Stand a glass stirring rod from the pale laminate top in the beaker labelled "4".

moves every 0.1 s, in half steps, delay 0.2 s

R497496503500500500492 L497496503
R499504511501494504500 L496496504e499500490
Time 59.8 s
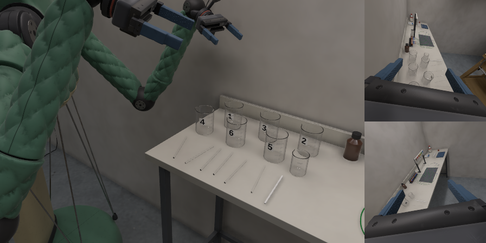C528 R502536412590540484479508403110e399617376 L542572545555539426420499440110e452657613

R503516527499484511484 L491496505e496504477
R506530543499476517500 L484494509501500499500e492506461
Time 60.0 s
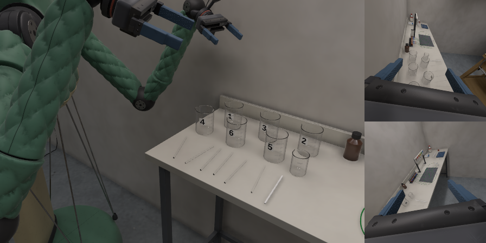C528 R502536412590540484479508403110e399617376 L542572545555539426420499440110e452657613

R509542554499470520476 L475490514e488508448
R510556561499466523500 L469488520500502497500e488506463
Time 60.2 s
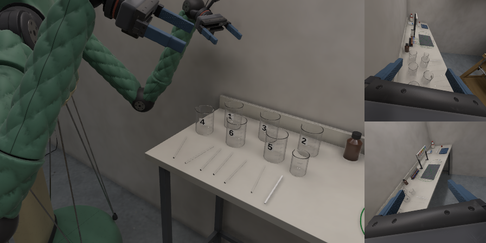C528 R503539415589545491486507401110e399617376 L541572546554539426420499440110e452657611

R511570566497464524474 L466488522502502496500e492506491
R511578569495464524500 L460488528503502497500
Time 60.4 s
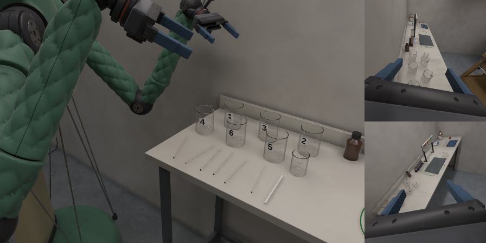C528 R504545421586552501498506400093e399616375 L539571548555539426420500441110e450658606

R508582566495466521492 L456486529503502497500
R508584563493466519500 L453484532503502494500
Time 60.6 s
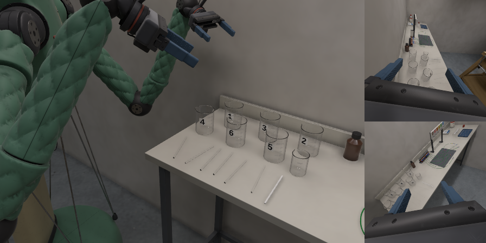C528 R506553429579560512511505401078e399617375 L535570550555539426419501441110e449659605

R508586560493468517492 L450484531503502494500
R507586556494470514500 L449484530503502497500
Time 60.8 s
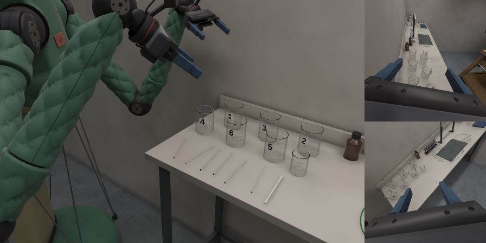C528 R507560434574565518520504402070e398617376 L531569552555539426419502442110e448660607

R507590553494470514493 L449484530503504497500
R506590551492472512500 L450484531503504494500
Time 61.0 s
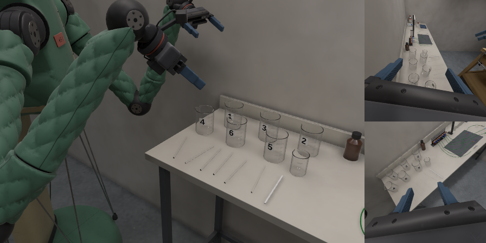C528 R509570440567570525532503405062e397618376 L526567556555539426419505442110e447661609

R507590550492474512492 L453486532503502494500
R508588547492474510500 L456486529503502497500
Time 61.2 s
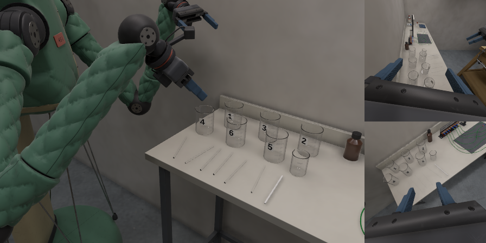C528 R510583448558575531545502411055e396620377 L519565560555539426418507444110e447661611

R506592546494474508492e505518512 L458486528503502497500
R506590543493476507500e508522515 L463488522503502497500
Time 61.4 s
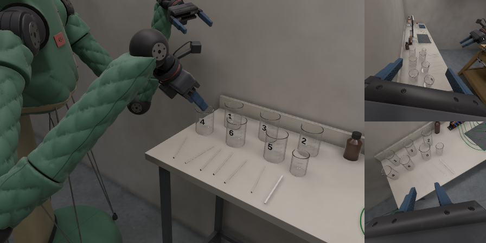C528 R511594453552578534553502415047e396620377 L515564563555539426418510444110e446662613

R506592540493476507493 L469490520
R506594540494476505500 L477492516501502499500
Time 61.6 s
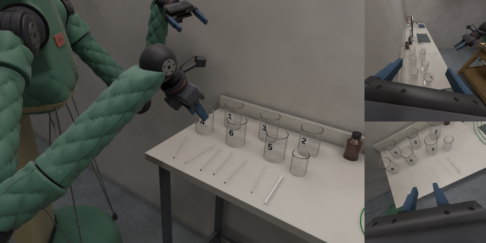C528 R512602457547580537559502420039e396622378 L511563565555539426418511444110e446662615

R505596538494478505500 L482494510
R505594536494478503500e509530522 L490494507
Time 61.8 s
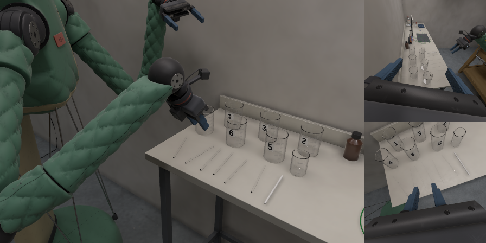C528 R513615462540583539568501427032e396624379 L508562568555539426417512445110e446661616

R505592533494478503500e509534525
R506588527496480501500
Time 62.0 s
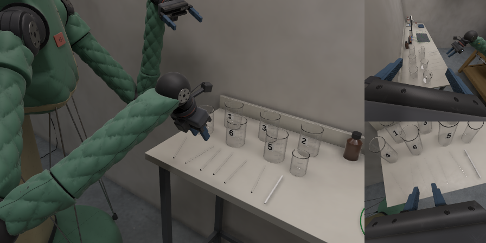C528 R514623465536584540573501431032e397626380 L506562568555539426417512445110e447661617

R504578523497484503500
R502560517499488501500
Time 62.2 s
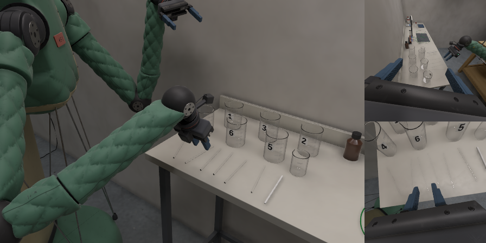C528 R515637469531586541580500440032e397629383 L506562568555539426417512445110e447661617

R502546511499492499500
R500532508499496499500
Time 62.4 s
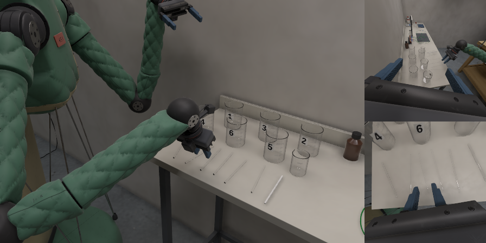C528 R516645471528586542583501444032e397632385 L506562568555539426417512445110e447661617

R500516506
R498506504
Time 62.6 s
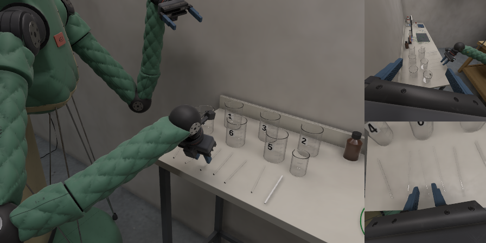C528 R516650472527586543584500446032e397633386 L506562568554539426417512445110e447661617

hold
hold
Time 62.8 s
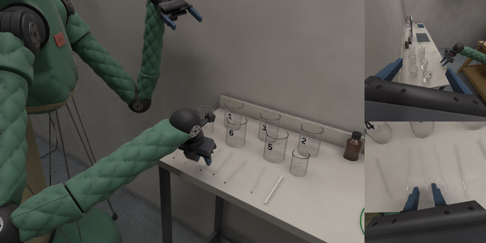C528 R516652473527586543584500446032e397634386 L506562568555539426417512445110e447661617

R499496501500498500500
hold
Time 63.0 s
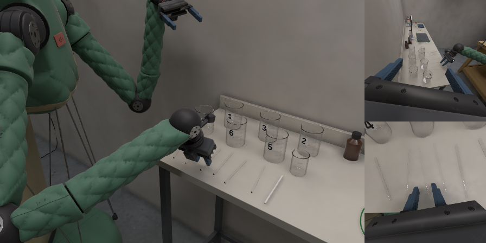C528 R516652473527586543584500446032e397634386 L506562568554539426417512445110e447661617

hold
L494496505
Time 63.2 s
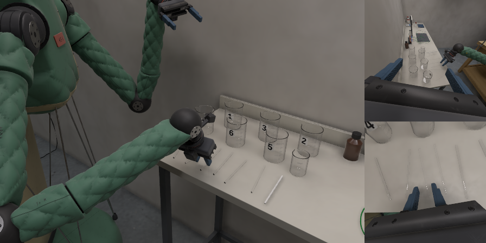C528 R517652473527586543585500447032e397634386 L506562568554539426417512445110e447661617

L493494504
hold
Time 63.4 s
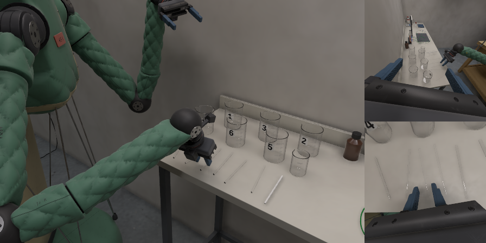C528 R517652473527586543585500447032e397634386 L506562568554539426417512446110e447661617

hold
hold
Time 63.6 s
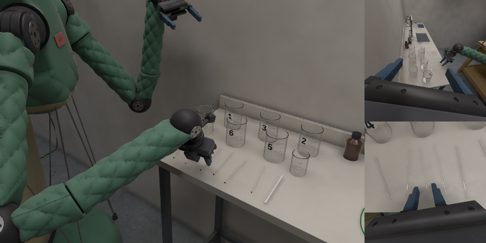C528 R517652473527586543585500447032e397634386 L506561569554539426417512445110e447661617

R499500501
R499504501500502500500
R500506500
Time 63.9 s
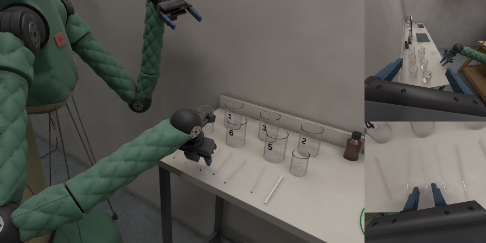C528 R517652473527586543585500447032e397634386 L506561569554539426417512445110e447661617

R500506500
R499506501
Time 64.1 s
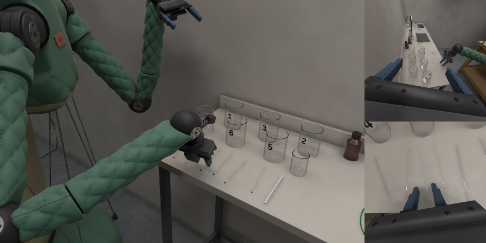C528 R517653473527586543584500447032e397635387 L506561569554539426417512445110e447661617

R497506500e504512510
R497506500
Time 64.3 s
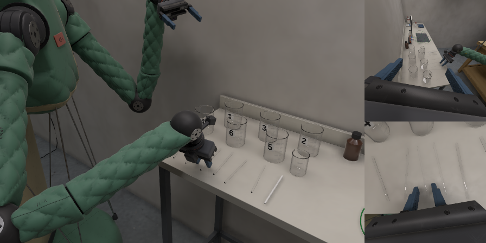C528 R517654473527586543584500446032e396635387 L506561569554539426417512445110e447661617

R499504501
R499502501
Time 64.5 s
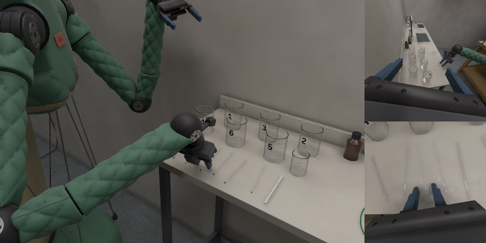C528 R517655472527586543584500446032e396636387 L506561569554539426417512445110e447661617

R499502501
R499496501
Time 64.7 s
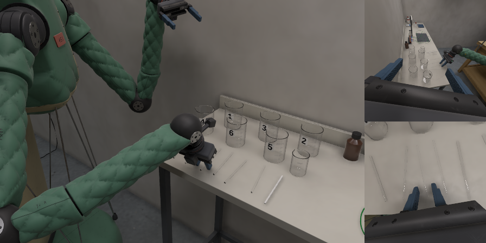C528 R517656472527586543584500446032e396636388 L506561569554539426417512445110e447661617

hold
hold
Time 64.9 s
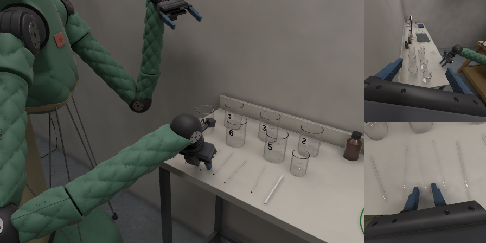C528 R517656472527586543584500446032e396636388 L506561569555539426417512445110e447661617

hold
hold
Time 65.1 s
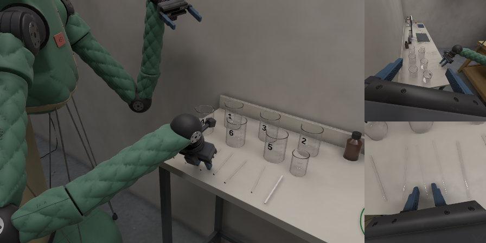C528 R517656472527586543584500446032e396636388 L506561569554539426417512445110e447661617

hold
R497498503500500500468
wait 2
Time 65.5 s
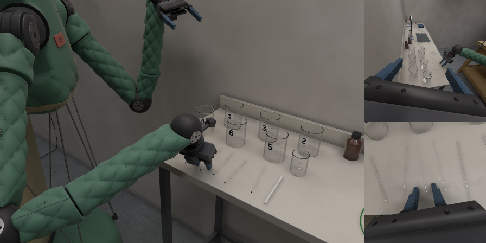C528 R517655472527586543584500446032e396636388 L506561569554539426417512445110e447661617

hold
hold
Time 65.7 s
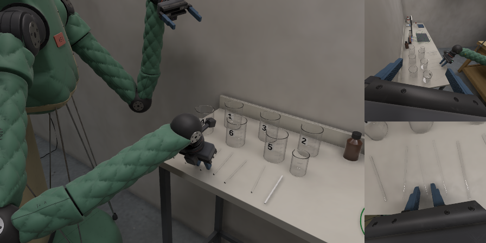C528 R517656472527586543584500446017e396636388 L506561569554539426417512445110e447661617

hold
hold
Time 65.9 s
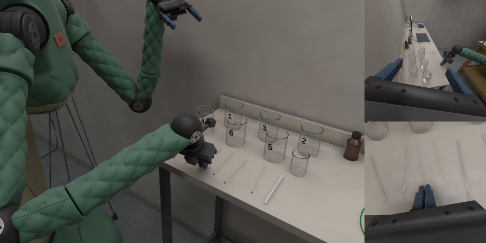C528 R517656473527586543584500446004e396636388 L506561569554539426417512445110e447661617

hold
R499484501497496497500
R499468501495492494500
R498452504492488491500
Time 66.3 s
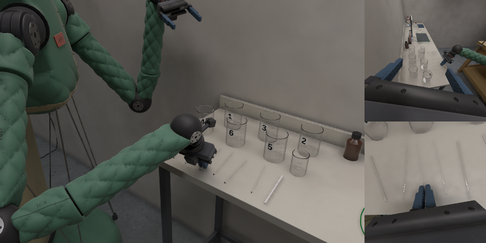C528 R517656473527586543584500446004e396636388 L506561569554539426417512445110e447661617

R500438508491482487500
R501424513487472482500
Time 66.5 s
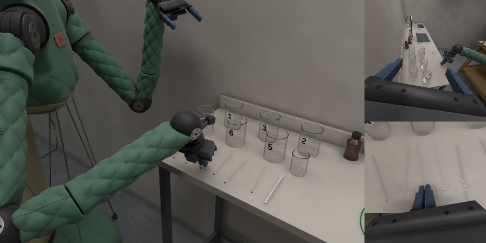C528 R517654473527586542586498448004e397635386 L506561569554539426417512445110e447661617

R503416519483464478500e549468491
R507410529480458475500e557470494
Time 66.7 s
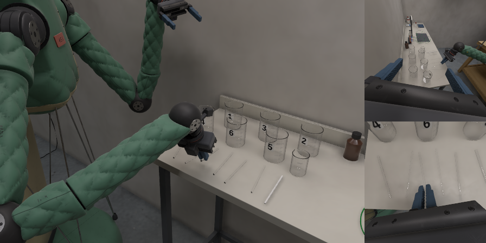C528 R517648473528587541588493453006e399631385 L506561569554539426417512445110e447661617

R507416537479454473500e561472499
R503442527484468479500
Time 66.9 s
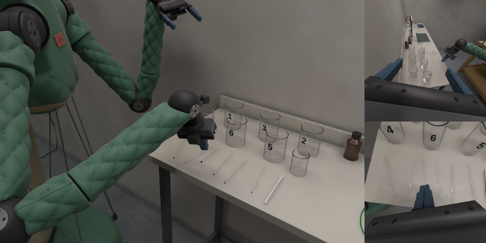C528 R517640474530587539592484465000e404627383 L506561569555539426417512445110e447661617

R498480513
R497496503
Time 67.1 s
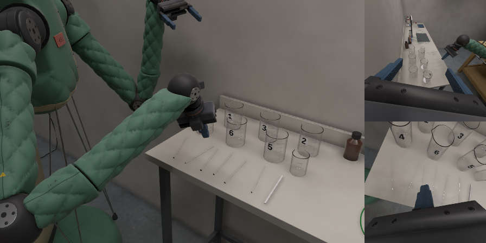C528 R519630478532587537594472482000e411623382 L506561569555539426417512445110e447661617

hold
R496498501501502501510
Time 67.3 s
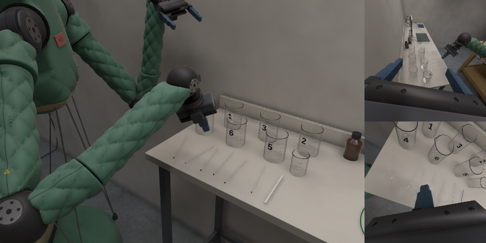C528 R519626480534587536594466492000e412622382 L506562569554539426417512446110e447661617

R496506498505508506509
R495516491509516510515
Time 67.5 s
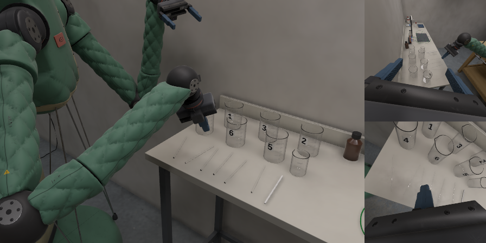C528 R519626480534587536594466492000e412622382 L506561568555539426417512445110e447661617

R492528483513522515500
R491540478515524519515
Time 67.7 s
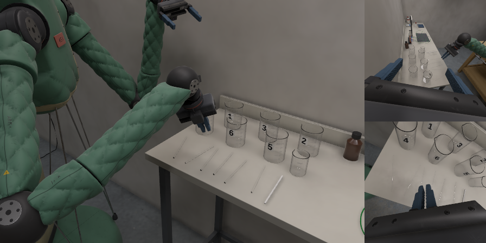C528 R519626480534587537594467491006e411623382 L506561569555539426417512445110e447661617

R490556477516526521500
R491564478516526521508e465532512
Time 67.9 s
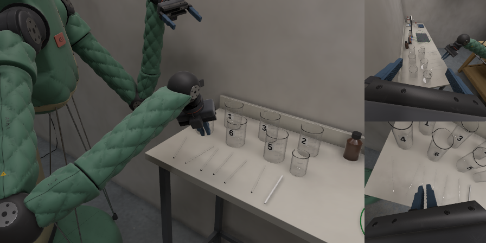C528 R518630478532587539595474480015e408624382 L506561569554539426417512446110e447661617

R492560485512522519500e475534517
R495552491508518515500
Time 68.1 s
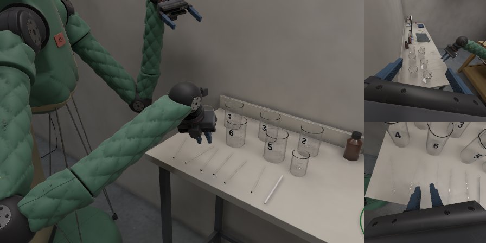C528 R517636475529586541594484469023e404626382 L506561569554539426417512446110e447661617

R497542497505514512500
R499530501504510507500
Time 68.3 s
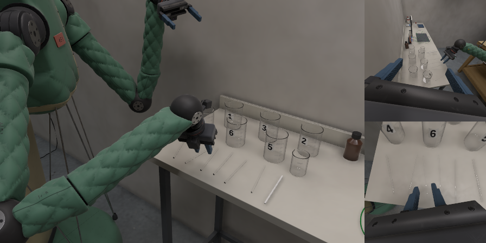C528 R517643473526586544592493461031e400630384 L506561568554539426417512445110e447661617

R497520503
R499510501499502501500
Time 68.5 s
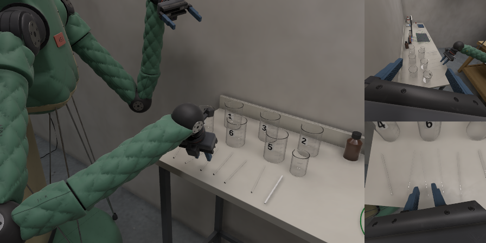C528 R516648473525586544590497456031e399632385 L506561569554539426417512446110e447661617

hold
R499496501500500500500
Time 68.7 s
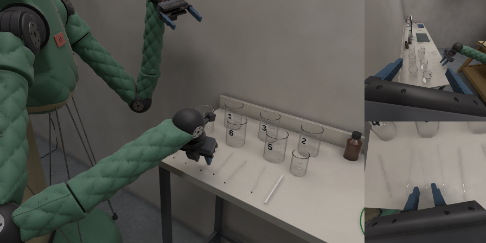C528 R516651473524586545589500454031e398633385 L506561569554539426417512446110e447661617

hold
hold
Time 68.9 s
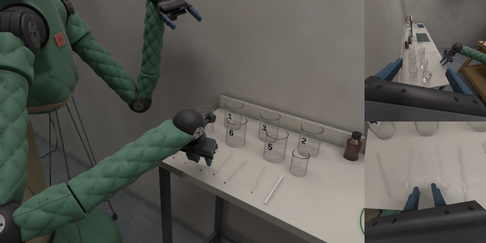C528 R517652473524587544588500453031e398633386 L506561569554539426417512446110e447661617

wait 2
R497496503
R496494504
hold
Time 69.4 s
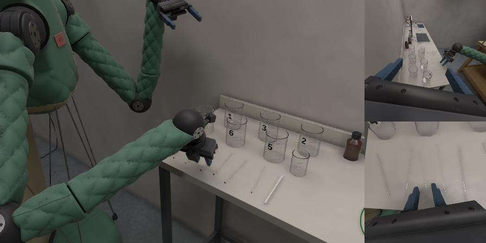C528 R517652473524587544588500453031e398633386 L506561569554539426417512445110e447661617

hold
hold
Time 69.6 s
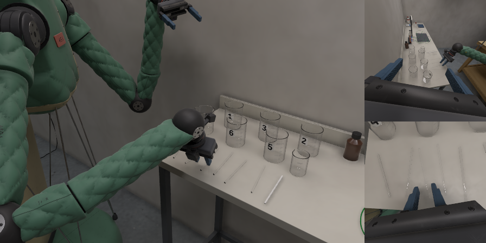C528 R516652473524587544588500453031e398633385 L506561569554539426417512445110e447661617

R499498501
R499502501
R499506501
R499508499
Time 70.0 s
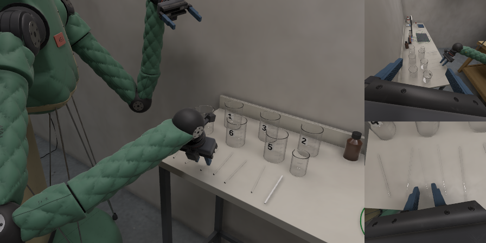C528 R516652473524587544588500453031e398633385 L506561569554539426417512445110e447661617

R499508499
R499506501
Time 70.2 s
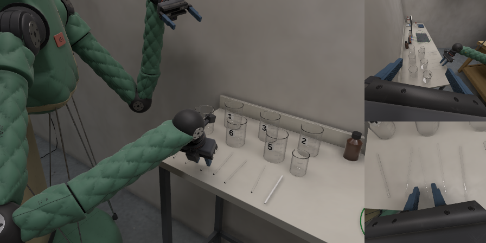C528 R516653473524587544588500453031e398633386 L506561569554539426417512445110e447661617

R497504503
R497504503
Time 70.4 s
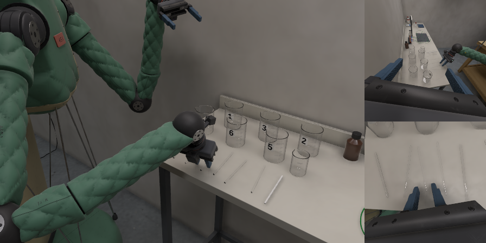C528 R517654472524587544588500453031e397633386 L506561569554539426417512445110e447661617

R499502501
R499502501
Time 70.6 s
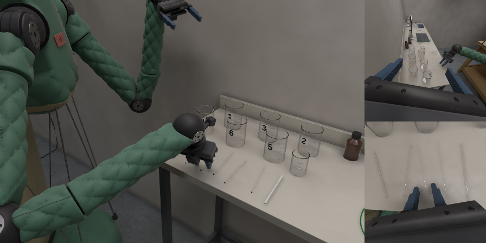C528 R517655473524587544588500453031e397634386 L506561569554539426417512445110e447661617

R497502503
R499496501
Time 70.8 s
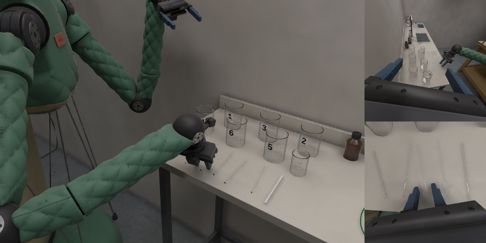C528 R517656473524587544588500453031e397634386 L506561569554539426417512445110e447661617

hold
hold
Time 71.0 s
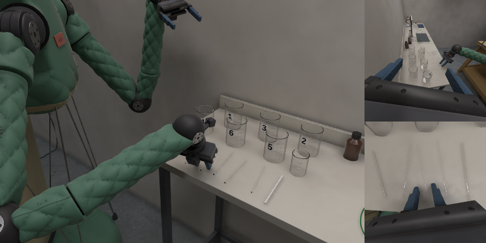C528 R517656472524586544588500453031e397634386 L506561569555539426417512445110e447661617

R497496503
hold
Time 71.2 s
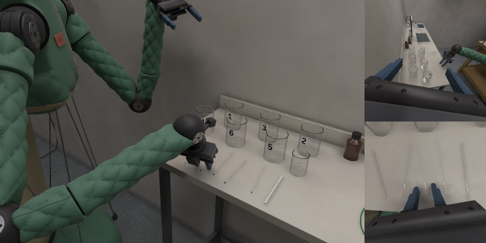C528 R517656472524587544588500453031e397634386 L506561569554539426417512445110e447661617

hold
R497498503500500500469
hold
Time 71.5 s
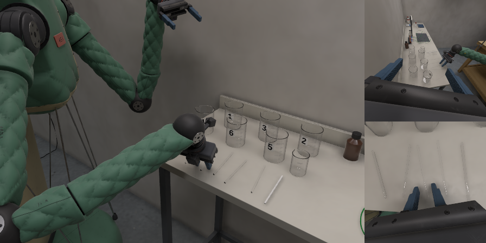C528 R517656473524587544588500453031e397634386 L506561569554539426417512445110e447661617

hold
hold
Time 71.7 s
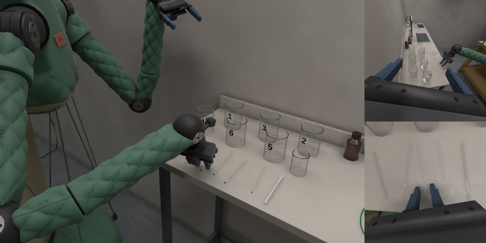C528 R517656473524586544588500453014e397634386 L506561569554539426417512445110e447661617

hold
hold
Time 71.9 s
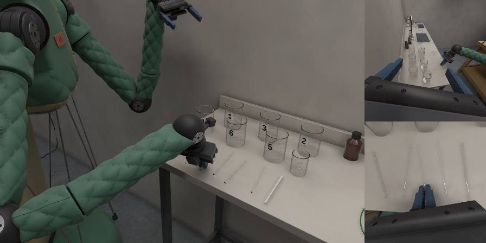C528 R517656473524587544588500453004e397634386 L506561569554539426417512445110e447661617

R499484501500498497500
R499468501497494494500
R498450504493486490500
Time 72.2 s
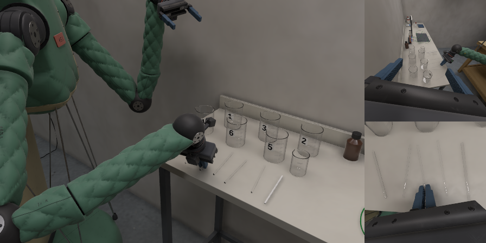C528 R517656473524587544588500453004e397634386 L506561569554539426417512445110e447661617

R500440506491480487500
R501426513490474482500
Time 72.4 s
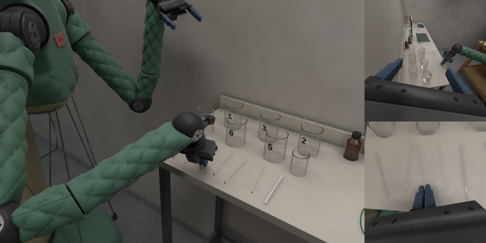C528 R517654473524586544589499454004e398632385 L506561569554539426417512445110e447661617

R503416521487466477500e544474495
R504412529480460472500e552476498
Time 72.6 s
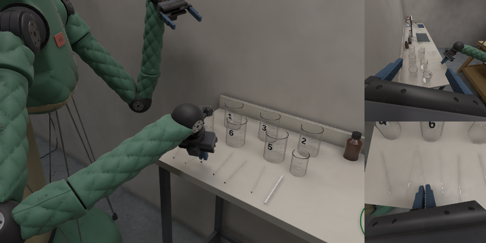C528 R517646473525587543592492462004e400629383 L506561569555539426417512445110e447661617

R508416536479456471500
R509420546478452469500
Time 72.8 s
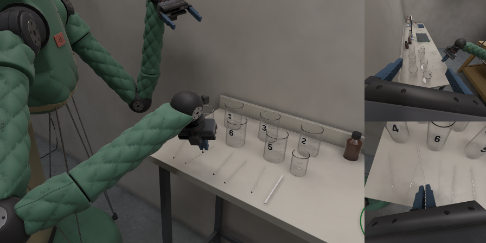C528 R517637475528587542595482475004e404625382 L506561569555539426417512445110e447661617

R510424553475450469500
R508434557473450470500
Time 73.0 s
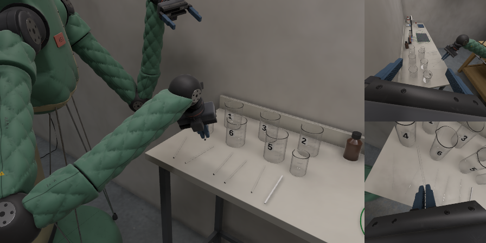C528 R518629479530587539595470493004e410622382 L506561569555539426417512445110e447661617

R510440561472450472500
R511446569469448472500e587498543
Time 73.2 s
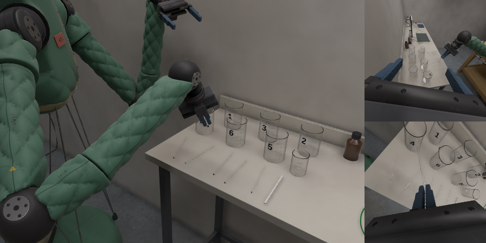C528 R520620485533587537590459514004e418620383 L506561569555539426417512445110e447661617

R513452571467446473500e591498550
R513458574469448474500e587496551
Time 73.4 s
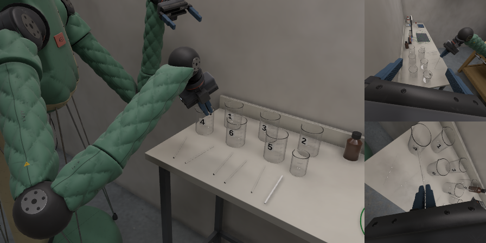C528 R521614491536587534581453536004e427618385 L506561569555539426417512445110e447661617

R512464573467448476500
R510470574464446476500
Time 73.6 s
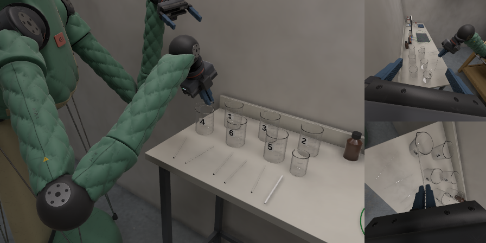C528 R523609499538587530566451557004e437617391 L506561569555539426417512445110e447661617

R510476574464448478500
R512480576461446481500
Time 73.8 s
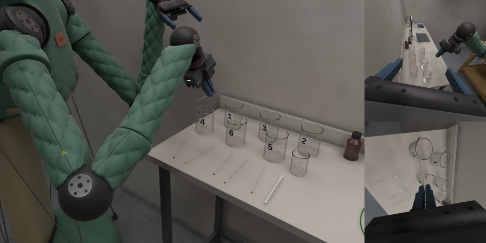C528 R524606505540587528553453571004e446616396 L506561569555539426417512445110e447661617

R512482573461446481500
R511486566464452484500e565480554
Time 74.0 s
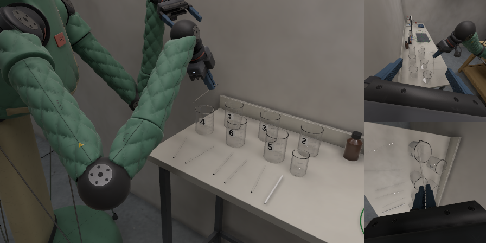C528 R526604513543587524532460586004e456613402 L506561569555539426417512445110e447661617

R507490558468458488500e556482550
R505494544476466492500e539482537
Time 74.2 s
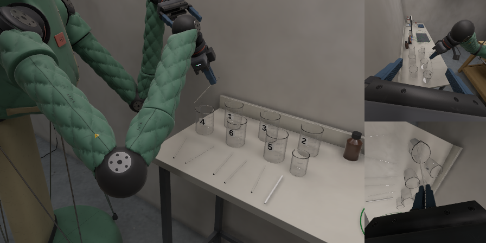C528 R528602523545587519506476597004e464610408 L506561569555539426417512445110e447661617

R503494533481474493500e528486526
R500496521488482495500
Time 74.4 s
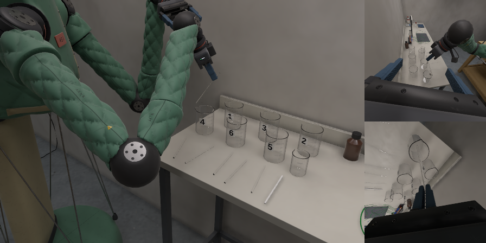C528 R529601529546587515489488599004e471608413 L506562569555539426417512445110e447661617

R499496514492490497500
hold
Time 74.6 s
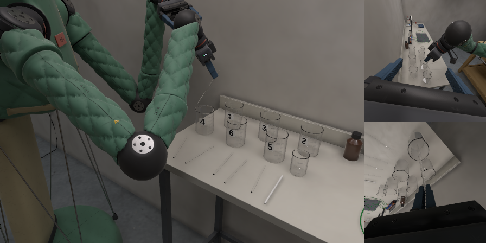C528 R530601533547587513478497598004e474606416 L506561569555539426417512445110e447661617

R498498504500498500500
hold
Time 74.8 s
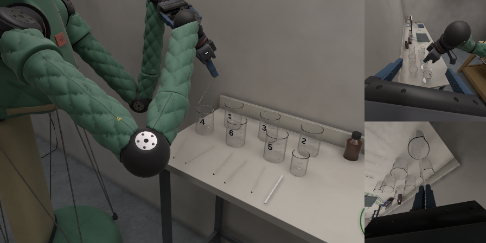C528 R530601534547587513474500597004e475605417 L506561569555539426417512445110e447661617

hold
R494514503
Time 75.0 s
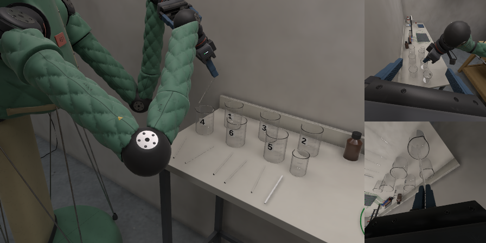C528 R530601534547587513473500596004e475605418 L506561569555539426417512445110e447661617

R494534503
R493552501497500500500
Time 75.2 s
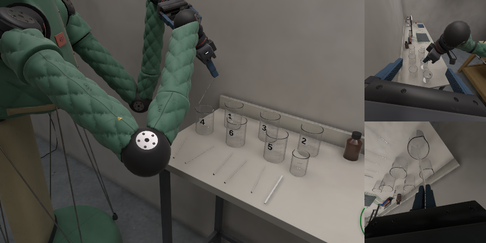C528 R530601534547587513473500596004e475605417 L506561569555539426417512445110e447661617

R493564501
R493570501e472538493
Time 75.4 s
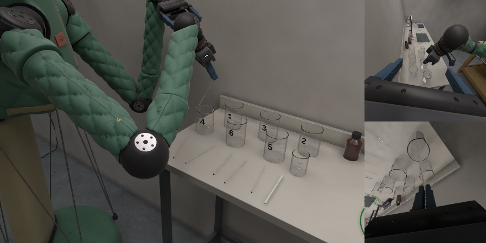C528 R530605534547587513473500596004e474606417 L506561569554539426417512445110e447661617

R493566501
R493552501
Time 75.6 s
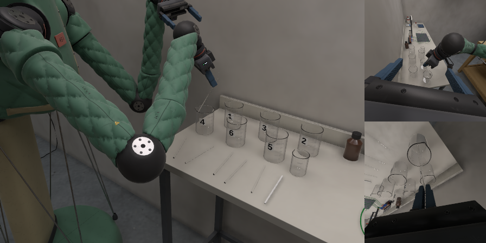C528 R529612534547588512473501596004e472609416 L506561569554539426417512446110e447661617

R494534500
R496516501
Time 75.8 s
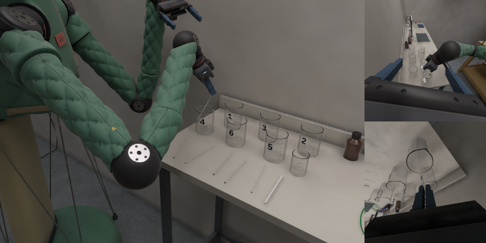C528 R529618534547588512473501596004e469613415 L506561569554539426417512446110e447661617

hold
hold
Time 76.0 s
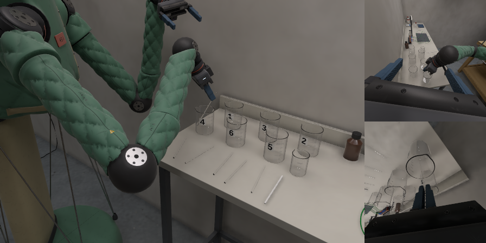C528 R528624534547587512473501596004e467614414 L506561569554539426417512445110e447661617

R500506503501500499500
R500516503
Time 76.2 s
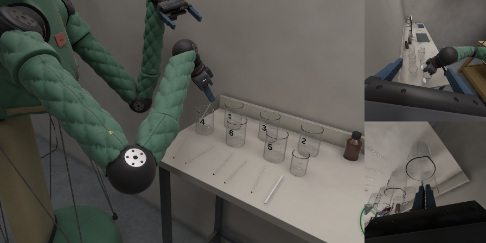C528 R528625534547587512473501596004e467614414 L506561569554539426417512445110e447661617

R500516503501502499500
R499508501
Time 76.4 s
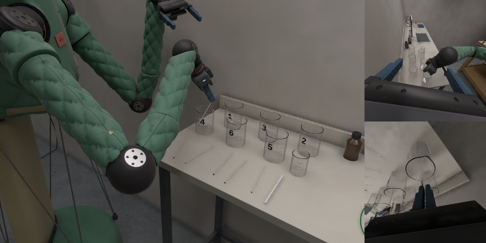C528 R529626534547587512473501596004e466615414 L506561569554539426417512445110e447661617

R497504503
R497500503499500499524
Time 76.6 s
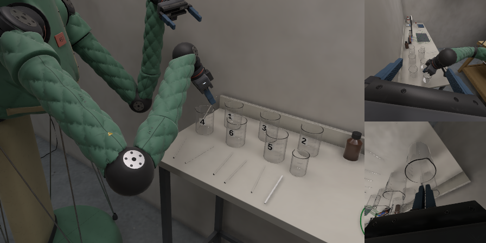C528 R529628534548587513474500596004e465616413 L506561569554539426417512445110e447661617

hold
hold
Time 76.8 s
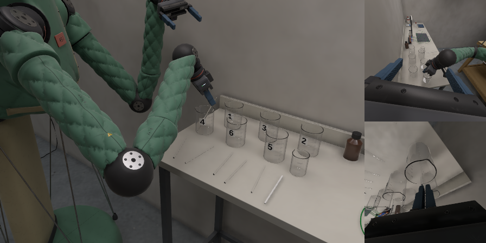C528 R529629534548587513474500597004e465616413 L506561569554539426417512445110e447661617

hold
R499494501500500500518
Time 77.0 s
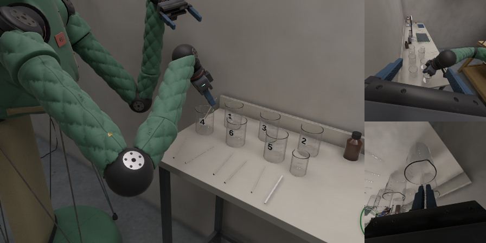C528 R529629534548587512474501597006e465616413 L506561569554539426417512445110e447661617

R494478500
R489458499500500500524
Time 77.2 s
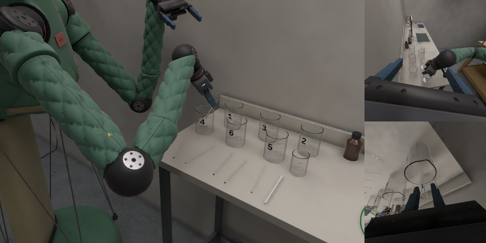C528 R529629534548587512474501597028e465616413 L506561569554539426417512445110e447661617

R480434499e514484504
R476414497500500500527e520476504
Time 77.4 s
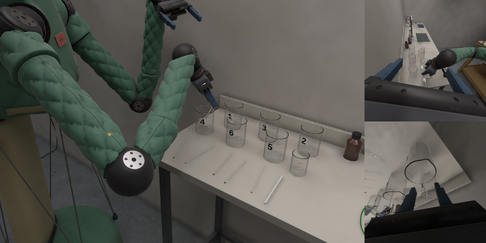C528 R529628534548587512474501597046e466615413 L506561569554539426417512445110e447661617

R475408496e524470505
R478418496500500500518
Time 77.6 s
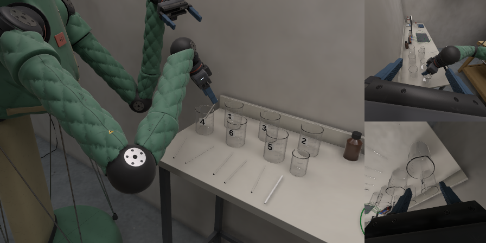C528 R527621534548587513474501597070e467613413 L506561569554539426417512445110e447661617

R483436499
R489456499
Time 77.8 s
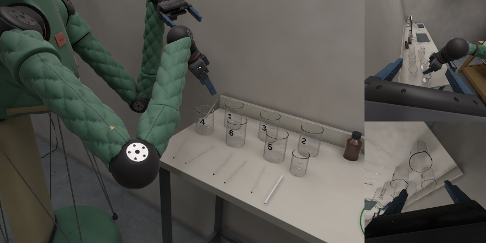C528 R524611533548587513474500597095e470610414 L506561569554539426417512445110e447661617

R493478501
R496492501
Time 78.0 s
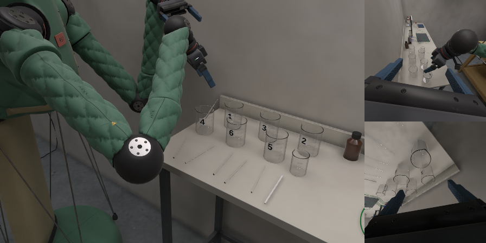C528 R522604533548587513474500597110e472606414 L506561569554539426417512445110e447661617

hold
hold
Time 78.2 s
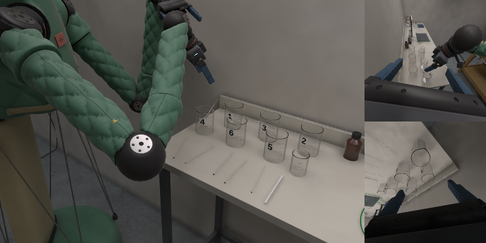C528 R522601532548587513474500597110e473605414 L506561569554539426417512445110e447661617

hold
hold
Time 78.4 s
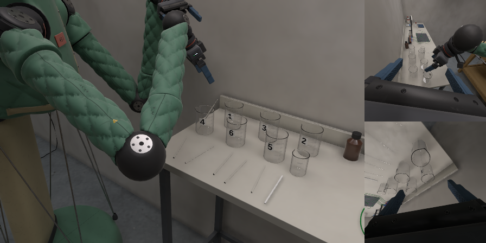C528 R522601532548587513474500597110e473605414 L506561569554539426417512445110e447661617

hold
hold
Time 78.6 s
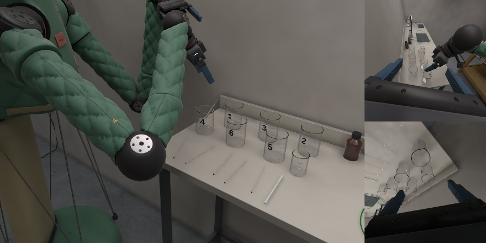C528 R522601532548587513474500597110e473605414 L506561569554539426417512445110e447661617

hold
hold
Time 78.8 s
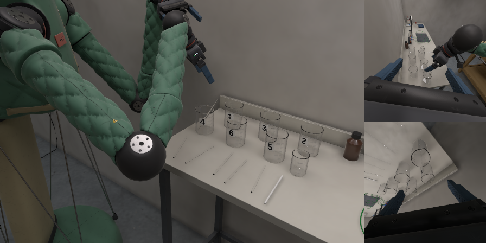C528 R522601532548587513474500597110e473605414 L506561569554539426417512445110e447661617

hold
hold
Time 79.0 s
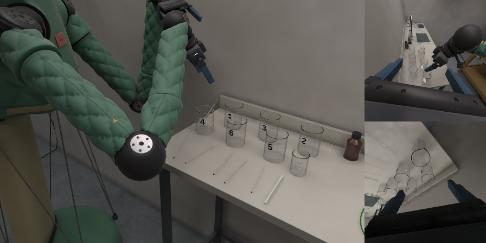C528 R522601532548587513474500597110e473605414 L506561569554539426417512445110e447661617

done
